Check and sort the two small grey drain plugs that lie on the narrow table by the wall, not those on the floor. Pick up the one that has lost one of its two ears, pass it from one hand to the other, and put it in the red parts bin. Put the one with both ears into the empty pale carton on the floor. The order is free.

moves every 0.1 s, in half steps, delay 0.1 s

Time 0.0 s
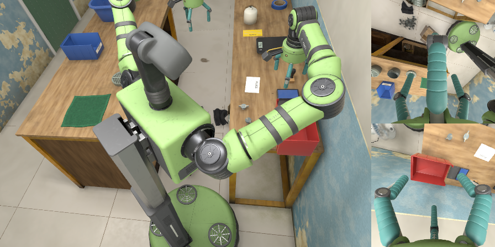C551 R573666426500600500440500580102e569620357 L492651509500600500560500420102e428603480

hold
L497516495498500493500
L491542487495498486497
L481574477490496475500
L475602467486496464500
L475620459481496458500
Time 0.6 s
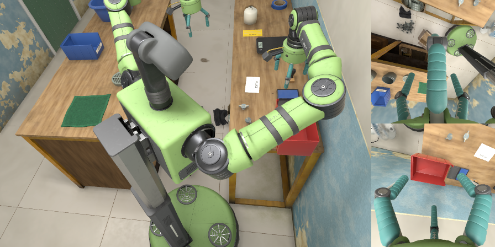C551 R573666426500600500440500580102e569620357 L489664505515599495561487422099e417611483

L477628451482496456496
L484628447482494456500
L489628444481494458500
L498628442481494460497e431720469
L502628439482496465495e450704451
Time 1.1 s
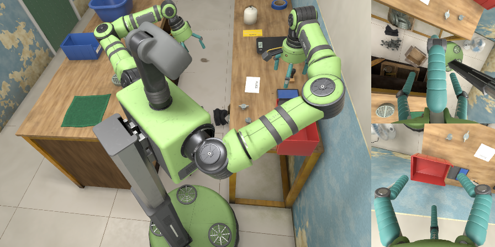C551 R573666426500600500440500580102e569620357 L486690494544588483556459428090e397649483

L509628436483494469500e463666440
L516624434486494474496
L527620430486492480500
L538614429489492487500
L553604426491492496497e517550488
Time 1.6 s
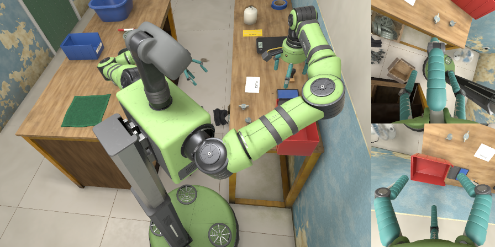C551 R573666426500600500440500580102e569620357 L491716480558579478551444435084e391675472

L568596424495492503494e544552504
L582580423499492512500e579580507
L594568424501492521500e616600505
L606550427505492530497e654608502
L615534431510492537495
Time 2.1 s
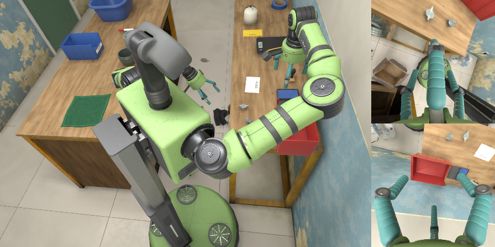C551 R573666426500600500440500580102e569620357 L508731465549585480561450439075e408692473

L618518436512492542500
L617506440516492545500
L614498445518492545500
L611490449518494545497
L604498453518494544500e693458475
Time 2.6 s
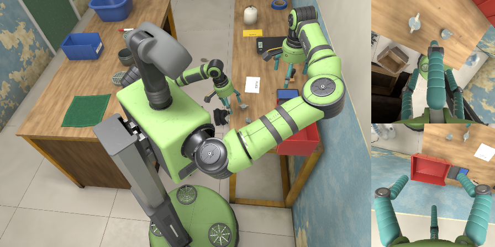C551 R573666426500600500440500580102e569620357 L532733453520598491576479439072e452701470

L597516457516496543500e672444469
L575540471515496532500e623456466
L547560483509498521500e570482465
L520556493
L505538497
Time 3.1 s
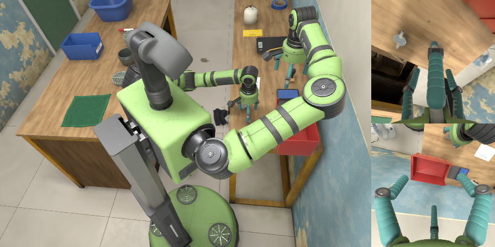C551 R573666426500600500440500580102e569620357 L545741448501600500580499439072e476694463

hold
hold
hold
hold
L502512500500506500491
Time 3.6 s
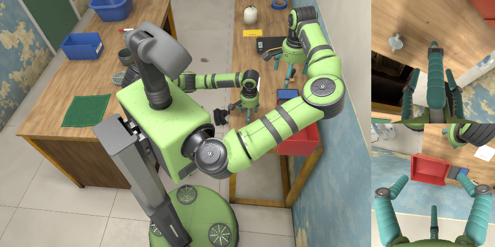C551 R573666426500600500440500580102e569620357 L545742448501600499579498439072e476695463

L502524500500510500485
L502542500500514500500
L504550499500514500500
L502550499
L502542499
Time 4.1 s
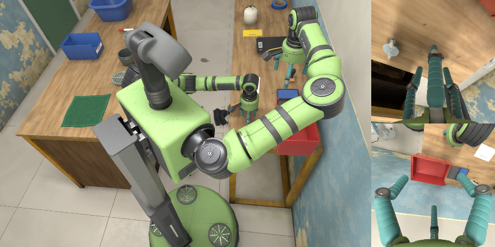C551 R573666426500600500440500580102e569620357 L545750448501600499574499433057e476696462

L500528500
hold
hold
L500500500500500500460
L500500500500500500460
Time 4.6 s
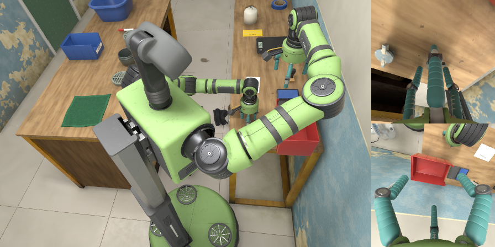C551 R573666426500600500440500580102e569620357 L545754448501600499574499433048e476697461

L500500500500500500460
L500500500500500500462
hold
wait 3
R494506507502506507500 L500472500
R488510516504514515495 L500442500496500499500
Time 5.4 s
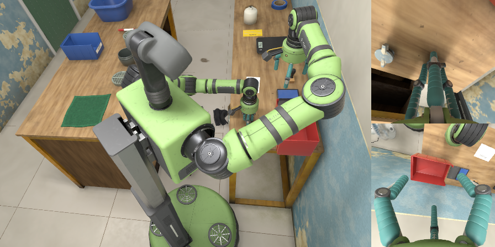C551 R573667427498600501441498581102e569620357 L545752448502600499574498433028e476697461

R480518524508522525500 L500410498489496495500
R476522529511526531492 L499398496479490493500
R474524531512530534500 L500408492469486491500
R475526529514530536500 L498428489463484491500
R475526527516530537497 L499446487457482490500
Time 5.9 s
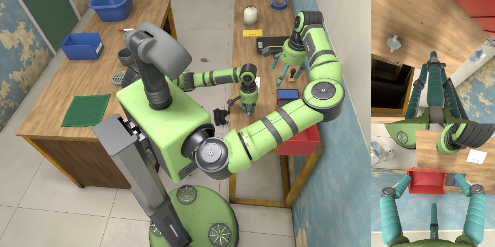C551 R568671432477597511460480590091e570626358 L545734446508598482578483440028e474695465

R475526525517528539494 L499456487458482488500
R476526521517528539500 L499458487456482487500e466512512
R477526517517528539497 L499458487458482488500
R478526513517526539500 L499458487456482487500
R479526511517526539497 L499458487458482488500
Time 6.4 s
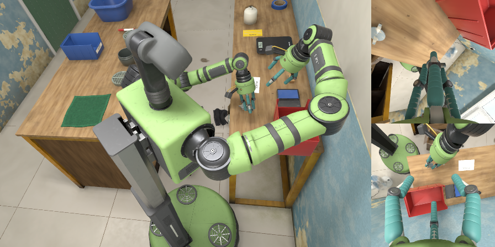C551 R563677436455585529486462591082e574636353 L545725444521587455582460460028e468697467

R482526508517524539500 L499456487456482487500
R483526504519524540497 L498456489458480488500
R484526500519522540500 L498458489458480488500
R484526496519522540497 L498456489458480488500
R485524494519522542500 L500456490456482485500
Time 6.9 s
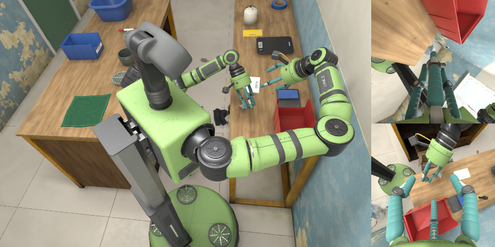C551 R559682437440565547514450586075e577648343 L545716441535567435582444487028e461702466

R486526490519520542497e500556442 L500456490456482485500
R489526487519520542500e497558446 L500456490458482488500
R490526483521518542497 L500456490458482488500
R491526479520518544500 L498456491458482488500
R492528475518516544497 L500456492456482487500
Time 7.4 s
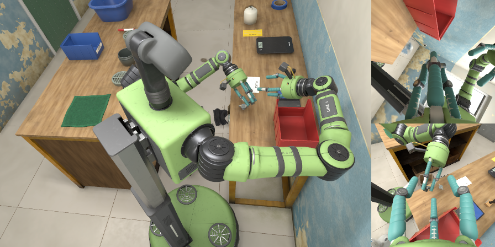C551 R557687434432537563541447575066e576661332 L544707439550541424576437515028e455708461

R492528471518516544500 L498454491456482487500
R495528470518514545497 L500454492456482487500
R496528466518514545500 L498456491458480486500
R496526464516512545500 L499456494460482486500
R498522467513510538500 L499464494465484490500
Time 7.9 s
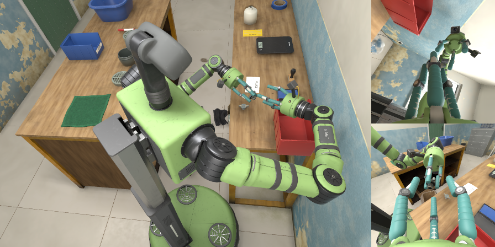C551 R556693428432510572562455564062e571675322 L544698438562515423567439542028e450714452

R498518473511508529500 L499470498471488491500
R500512484508504518500
L500492500
R500502498
hold
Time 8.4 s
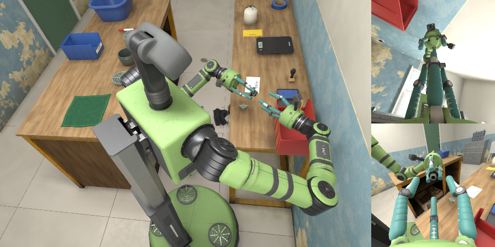C551 R556695424434497575570460560062e568680319 L544694437566503425562442553028e449716448

hold
R486500517
R472500532
R458502547
R455502551e503506532
R453502548e502506533
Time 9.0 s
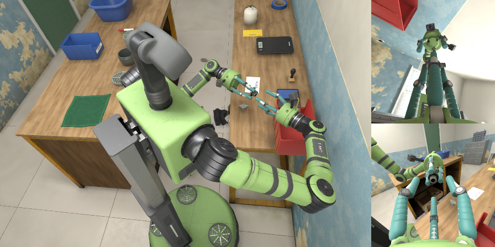C551 R551695429434497575570460560062e568682323 L544694437566503425562442553028e449716448

R459500544
R472502530
hold
hold
R500500500500500500460
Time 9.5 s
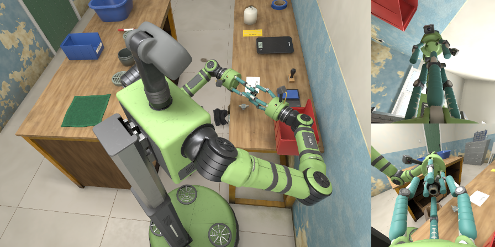C551 R545695437434497575570460560062e568683327 L544694437566503425562442552028e449716448

R500500500500500500460
R500500500500500500460
R500500500500500500461
R498500500
hold
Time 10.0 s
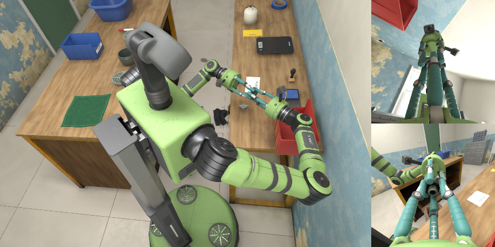C551 R545695437434497575570460560030e568683327 L544694437566503425562442552028e449716448

hold
hold
L500500500500500500528
hold
hold
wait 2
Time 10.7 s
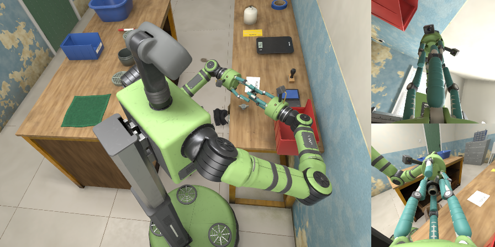C551 R545695436434497575570460560030e568683327 L544694437566503425562442552056e449716448

hold
R511500490 L489500512
R527502472 L471498534
R543506459492504500500 L458504554503498505500
R549512460480512499500 L458514562511496515500
R548518470468516496500 L470526557521494526503
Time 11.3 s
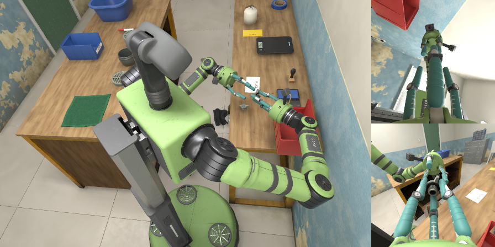C551 R551697431436502577572464560030e568681322 L538696445567509426564443551056e445715452

R543522484462520497500 L487534544527494531500
R541524491460522496500 L500540535530494536500
R539524493460522496500 L508542529532494537500
R539522493458522496500 L509542529532492539500e513472540
R539522493458524496500 L510542527532492537500
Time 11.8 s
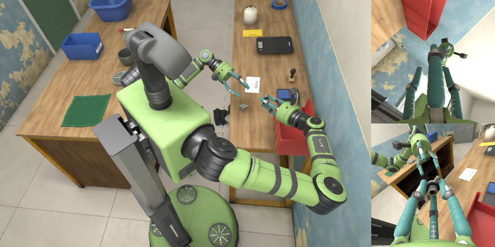C551 R559701429449526582580479557030e571671317 L538704452564541434576451543059e444709462

R539522493458524496500 L508540527532492537504
R537522492460524496500 L508540527534492537500
R539524493458524496500 L508540529534492539505
R537524492458522496500 L508540529534492539500
R537522492457522498500e515430524 L508540529532494539500
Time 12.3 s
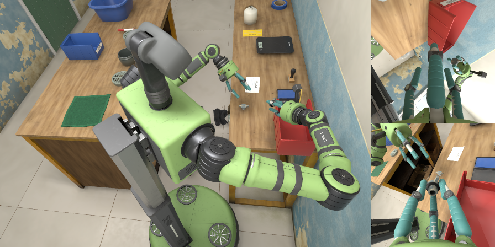C551 R566706427462549578587491548030e574658317 L540711457553568449585462538065e449703469

R537522492457522498500e513426530 L508540529532494537500
R539522491458524496500 L508540529532492537503
R539522491458524496500 L506540528532492537500
R540522489458524496500 L506538528532492539500
R538522489458524496500 L506538528532492539500
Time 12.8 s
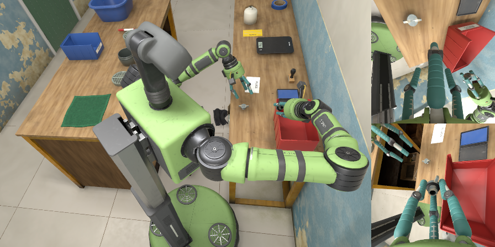C551 R575711425476573563594503533030e576644324 L541721464531590471591479535067e458697472

R538522489458524496500 L506538528534492539503
R538522489458524496500 L506538528534494537500
R538522489458524496500 L506548528532494537500
R537522490458522496500 L506566526531494534500
R537520490458522496500e495486563 L505582522524494528500
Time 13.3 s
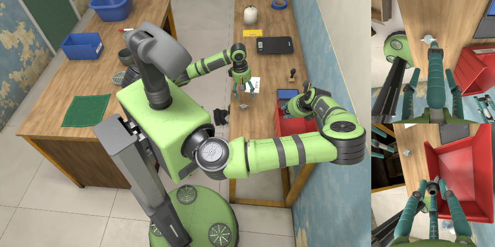C551 R582716423487590542599508515030e576634336 L542731469507600494593496537070e470691471

R537520490458522496500e496502561 L503588513516496518500
R533518490462522497500e496508552 L502572509
R525514492470518497500 L500544502503500503500
R516510494480512497500
hold
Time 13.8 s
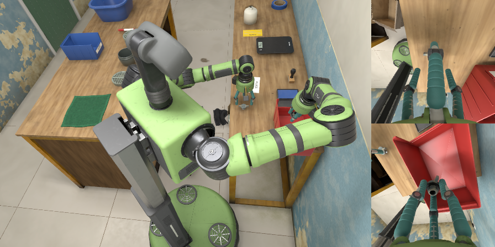C551 R588719421492597522600508501030e575635347 L543742471501600499593500538071e473692468

hold
R502500499498500500500
hold
hold
R499522504
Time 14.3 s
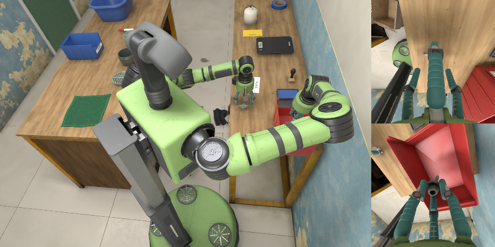C551 R588719421493598520600507500030e575635348 L543742471501600499593500538071e473693468

R499546506
R496578507
R497600512
R495610511
R495612511
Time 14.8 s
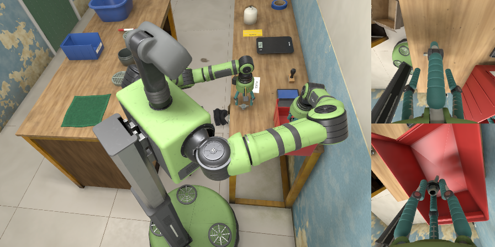C551 R588736423492598520600508501030e575644353 L543742471501600499593500538071e473693468

R496596509
R496578507
R499558506
R499544506500500500515
R499528504
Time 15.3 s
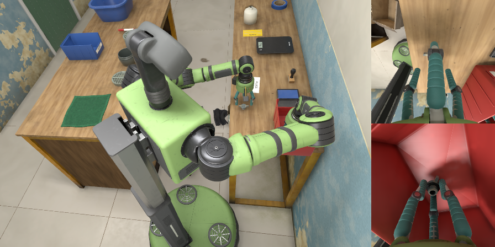C551 R587751424493598520600507500042e573655358 L543742471501600499593500538071e473693468

hold
hold
hold
hold
hold
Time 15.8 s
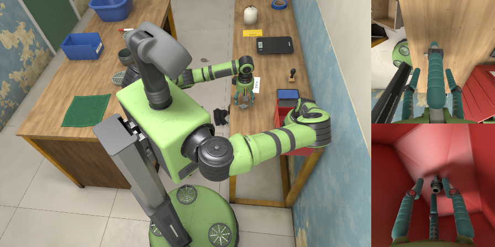C551 R587752425493598520600507501045e573657358 L543742471501600499593500538071e473693468

hold
hold
hold
hold
hold
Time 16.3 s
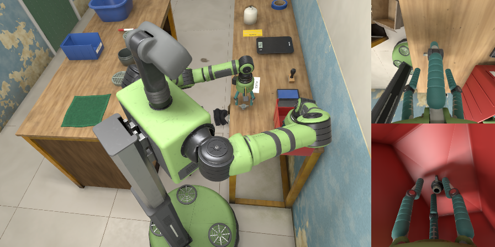C551 R587752425493598520600507501045e573657358 L543742471501600499593500538071e473693468

R501474496 L500516502500500500490
R501444494 L500534502500498500487
R504406491e515428473 L500548502
R503386486500500500503 L500550500
R499374477504502501500 L500544500
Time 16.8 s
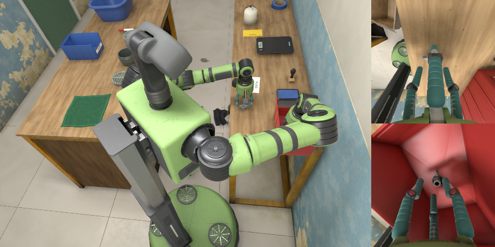C551 R588737423493598520600507500048e574647355 L543750471501600499592500538058e473695466

R493378461507502504505 L500536500
R482396438515504506500e512446382 L500524500
R470420412520506509505e507470352 L500512500500500500460
R458450393528508511500 L500504500500500500460
R451472385532508512506 L500500498500500500460
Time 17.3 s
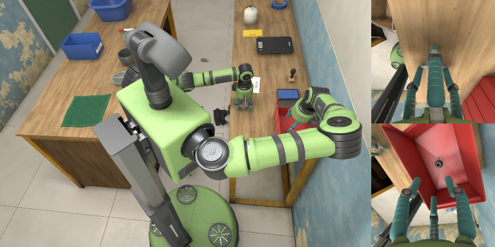C551 R583719408490594534599512498060e576636330 L543753471501600499592500538029e473695465

R447488380534508514500 L500498498500500500461
R444494382536508515505e439552308 L500500500
R444494382536508515500
R448494385534508512500
R456494401528506511500
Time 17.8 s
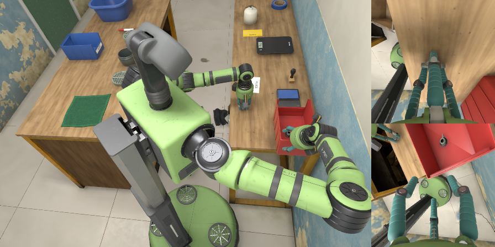C551 R573717386485583554598521496069e564645291 L543753471500600499592500538028e473696465

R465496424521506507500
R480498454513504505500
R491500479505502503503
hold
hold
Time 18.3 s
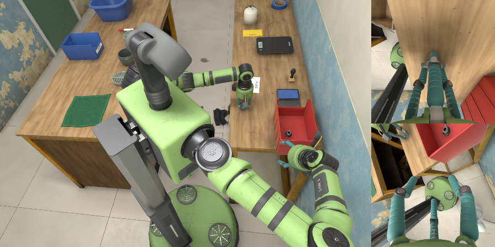C551 R568716375484576563597524495072e553650279 L543753471501600499592500538028e473696465

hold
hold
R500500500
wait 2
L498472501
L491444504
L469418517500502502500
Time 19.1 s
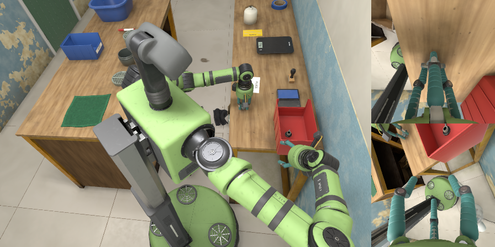C551 R568717375484576562597525495072e553650279 L542750471501600499592500538028e472695466

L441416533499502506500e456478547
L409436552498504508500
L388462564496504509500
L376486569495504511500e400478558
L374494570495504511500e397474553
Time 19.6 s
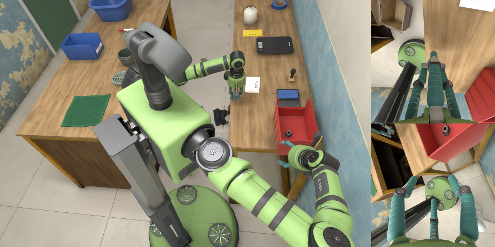C551 R568716375484576563597525496072e553649279 L528738480497600498593503537030e458692476

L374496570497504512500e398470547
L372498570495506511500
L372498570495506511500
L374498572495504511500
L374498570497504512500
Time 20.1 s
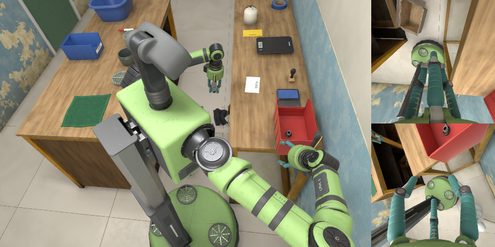C551 R568717375483576563597525496072e553649279 L501738494490599495594511533029e437686484

L374498570497504514500
L374498570497504512500
L374496570495504511500
L374496570495504511500
L376496569495506511500
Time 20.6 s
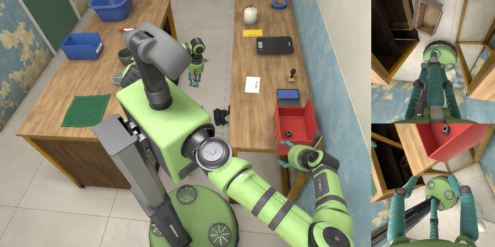C551 R568716375484576563597525495072e553649279 L473737510481598492593521529028e420678486

L393498559498504510500
L416498548498504508500
L450498529
L476498515
hold
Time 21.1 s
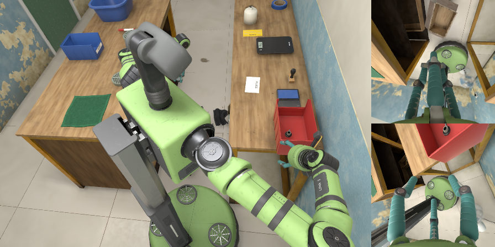C551 R568716375484576563597525495072e553649279 L457737519476597491593526527028e413672486

hold
hold
hold
R500504500 L500504500
R500510500e500508500 L500510500e500504502
R500518500e500518500 L500518498e500512502
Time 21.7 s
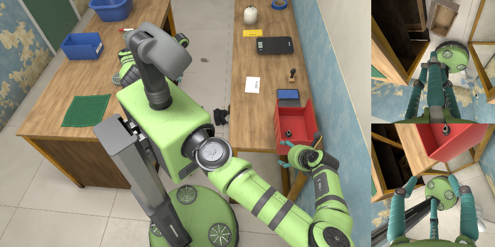C551 R568717375484576563597525495072e553650279 L456738519476597491593526527028e412672486

R500526500e498528500 L500526500e500522502
R500534500e498536500 L500534500e500534500
R500542500e498544500 L500542500e500544500
R500550500e500550500 L500550500e500550500
R500558500e500554500 L500558500e500556500
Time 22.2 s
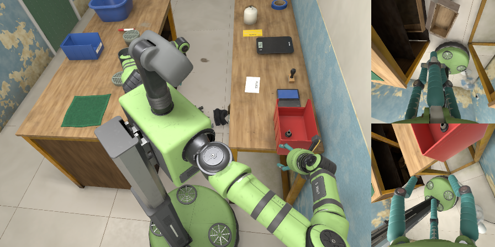C551 R568724375484576562597525495072e553657279 L456745519476597491593526527028e412679487

R500564500e501556502 L502564500e502560499
R500566500e503556503 L500566500e502560499
R500560500e501554502 L500560500e500556500
R500558500e502554500 L500558500e500554500
R500556498e500554500 L500554500e500554500
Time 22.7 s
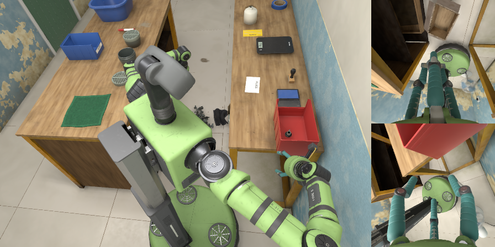C551 R568739375483576562597525495072e553669279 L456759519476597491593526527028e413691486

R500554500e500554500 L500554500e500554500
R502552500e500554500 L500552500e498554500
R500552500e500554500 L500554500e500554500
R500552500e498554500 L500552500e500554500
R500554500e500554500 L500554500e500554500
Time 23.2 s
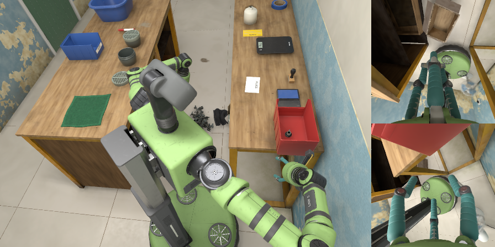C551 R568750375484576563597525495072e553680279 L456770519476597491593526527028e413703486

R500554500e500554500 L500552500e500554500
R500552500e500554500 L500552500e500552500
R500554500e500554500 L500554500e500554500
R500554500e500554500 L500554500e500554500
R500554500e500554500 L500554500e500554500
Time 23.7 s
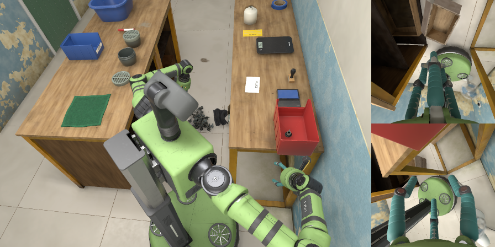C551 R568761375483576562597525495072e553691279 L456781519476597491593526527028e413714486

R500552500e500554500 L500554500e500554500
R500552500e498554500 L500552500e500552500
R500552500e498554500 L500552500e500552500
R500556500e500554500 L500554500e500554500
R500556498e500554500 L500554500e500554500
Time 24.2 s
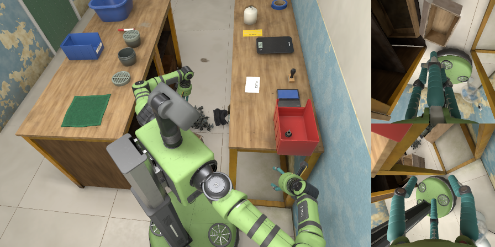C551 R568771375483576562597525495072e553702279 L456791519476597491593526527028e413725486

R500554500e500554500 L500554500e500554500
R500552500e500554500 L500552500e500554500
R500554500e500554500 L500554500e500554500
R500552500e500554500 L500554500e500554500
R500554500e500554500 L500556500e500554500
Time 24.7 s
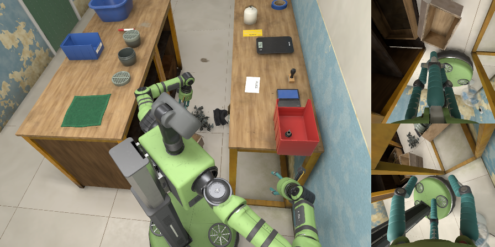C551 R568782375484576563597525495072e553713279 L456802519476597491593526527028e413736486

R500552500e500554500 L500552500e500554500
R500554500e500554500 L500552500e500554500
R500552500e500554500 L500552500e500554500
R500552500e500554500 L500554500e500552500
R500554500e500554500 L500556500e500554500
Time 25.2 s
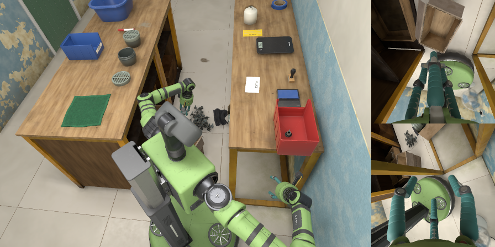C551 R568794375484576563597525495072e553724279 L457814519476597491593526527028e413747486

R500554500e500554500 L500552500e500552500
R500554500e500554500 L500552500e498552500
R500554500e500554500 L500554500e500554500
R500554500e500554500 L500554500e500554500
R500554500e500554500 L500554500e500554500
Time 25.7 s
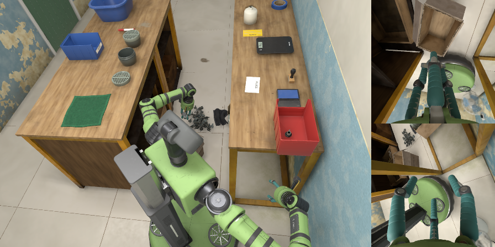C551 R568805375484576562597525495072e553735279 L456826519476597491593526527028e413758486

R500554500e500554500 L500554500e500554500
R500550500e498554500 L500550500e498552500
R500544500e497554497 L500544500e498550501
R500536500e497548497 L500536500e498544501
R500528500e497536497 L500528500e498534501
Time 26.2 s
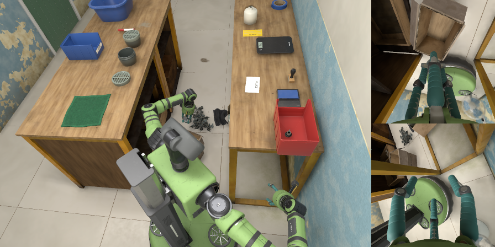C551 R568814375484576562597525495072e553746279 L456834519476597491593526527028e412769487

R500520500e498522500 L500520500e500522500
hold
hold
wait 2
R500504500 L500504500
R500512500e500512500 L500512500e500512500
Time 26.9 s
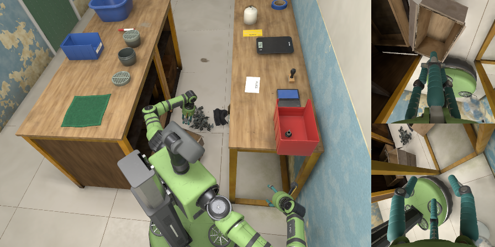C551 R568816375484576563597525495072e553749279 L456837519476597491593526527028e412771487

R500526500e500526500 L500526500e500526500
R500542500e500542500 L500542500e500542500
R500556500e502550500 L500554500e500552500
R500564500e503554503 L500564500e502558499
R500562500e501554502 L500562500e500558498
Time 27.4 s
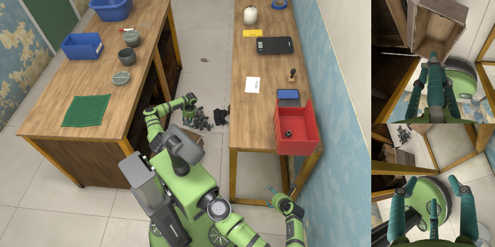C551 R568825375484576563597525496072e553757279 L457845519476597491593526527028e413780486

R500558500e502554500 L500560500e500556500
R500556500e500554500 L500554500e500554500
R500554498e500554500 L500554500e500554500
R500554500e500552500 L500554500e500552500
R500550500e500552500 L500552500e500552500
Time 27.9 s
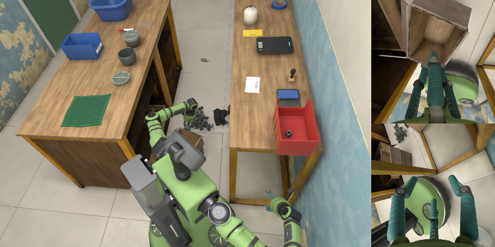C551 R568837375483576562597525496072e553768279 L457857519476597491593526527028e413791486

R500550500e500552500 L500552500e500552500
R500552500e500552500 L500552500e500552500
R500552500e500552500 L500550500e498552500
R500554500e500552500 L500552500e498552500
R500552500e500554500 L500552500e500552500
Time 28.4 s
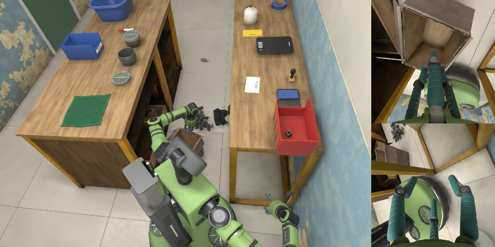C551 R568846375484576562597525495072e553779279 L457867519476597491593526527028e413802486

R500548500e499554498 L500548500e498550501
R500538500e495552497 L500540500e498546501
R500526500e497536497 L500524500e498532501
hold
R500504500
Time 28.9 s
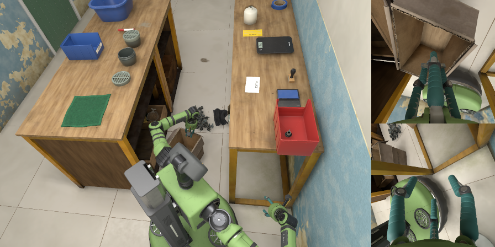C551 R568855375484576562597525495072e553788279 L456875519476597491593526527028e412810487

L500502500
hold
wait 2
L492530500
L484558498
L472592495
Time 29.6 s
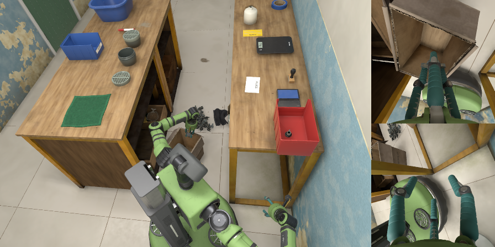C551 R568855375484576563597525495072e553788279 L456879519476597491593526527028e412811486

L469612493
L465622490
L468626488
L466626486
L468628486
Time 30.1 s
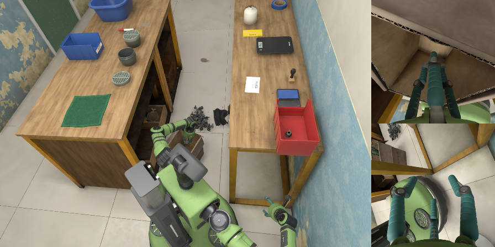C551 R568855375484576563597525495072e553788279 L449903517475597491593526527028e413820482

L468628486
L466628486
L466626486
L468622486
L472608489
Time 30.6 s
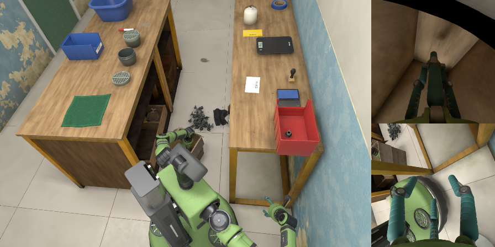C551 R568855375484576562597525495072e553788279 L442929515476597491593526527028e421832476

L478588490
L483568492
L487550495502500500518
L493532496
hold
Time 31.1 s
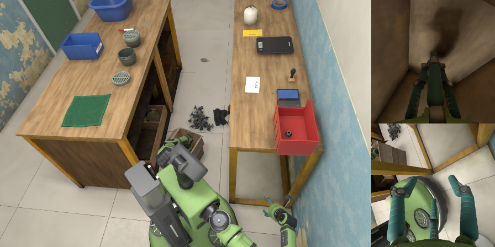C551 R568855375484576562597525495072e553788279 L438944513476597491593526527043e433840472

hold
hold
hold
hold
L507474504
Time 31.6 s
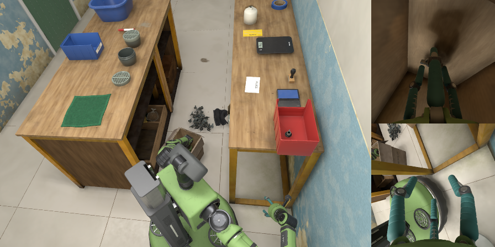C551 R568855375484576562597525495072e553788279 L439944513476597491593526527046e434840472

L515444508
L522406511
L526384510e417436538
L530370511
L532366512
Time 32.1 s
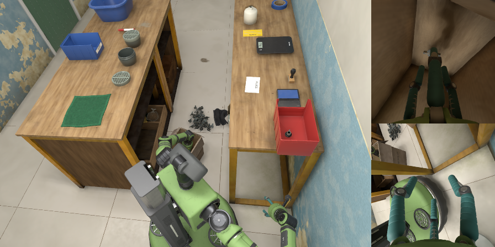C551 R568855375484576563597525495072e553788279 L443927515476597492593526527046e419831477

L534364512
L534364512
L534364514
L534364514498500500504
L534364514
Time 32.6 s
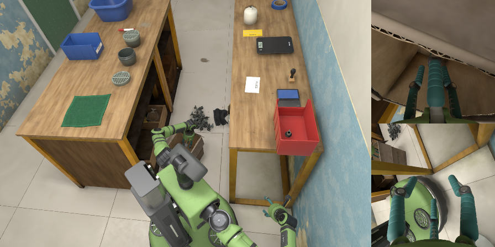C551 R568855375484576562597525495072e553788279 L450899518476597492593526527046e412818483

L532364512498500500524
L526362510
L520366509500500500535
L513384507
L508412502
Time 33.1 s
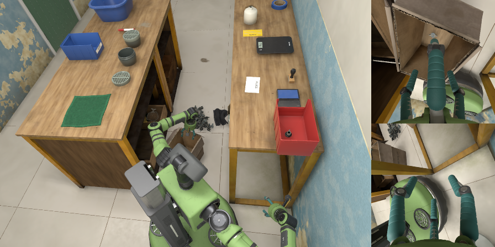C551 R568855375484576563597525495072e553788279 L455871520476597492593525527082e410808486

L504446501
hold
hold
hold
hold
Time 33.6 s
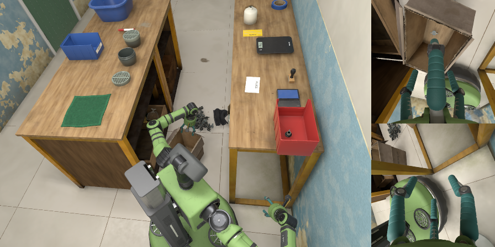C551 R568855375484576562597525495072e553788279 L456864520476597492593525527082e410806487

hold
hold
hold
hold
hold
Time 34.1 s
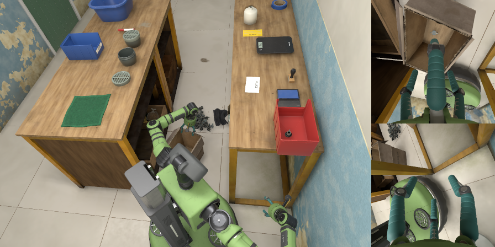C551 R568855375484576563597525495072e553788279 L456864520476597492593525527082e410806487

hold
hold
hold
hold
hold
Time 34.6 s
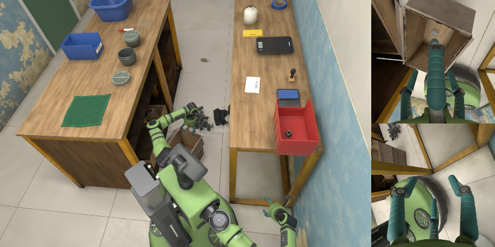C551 R568855375484576563597525495072e553788279 L456864520476597492593525527082e410806487

done
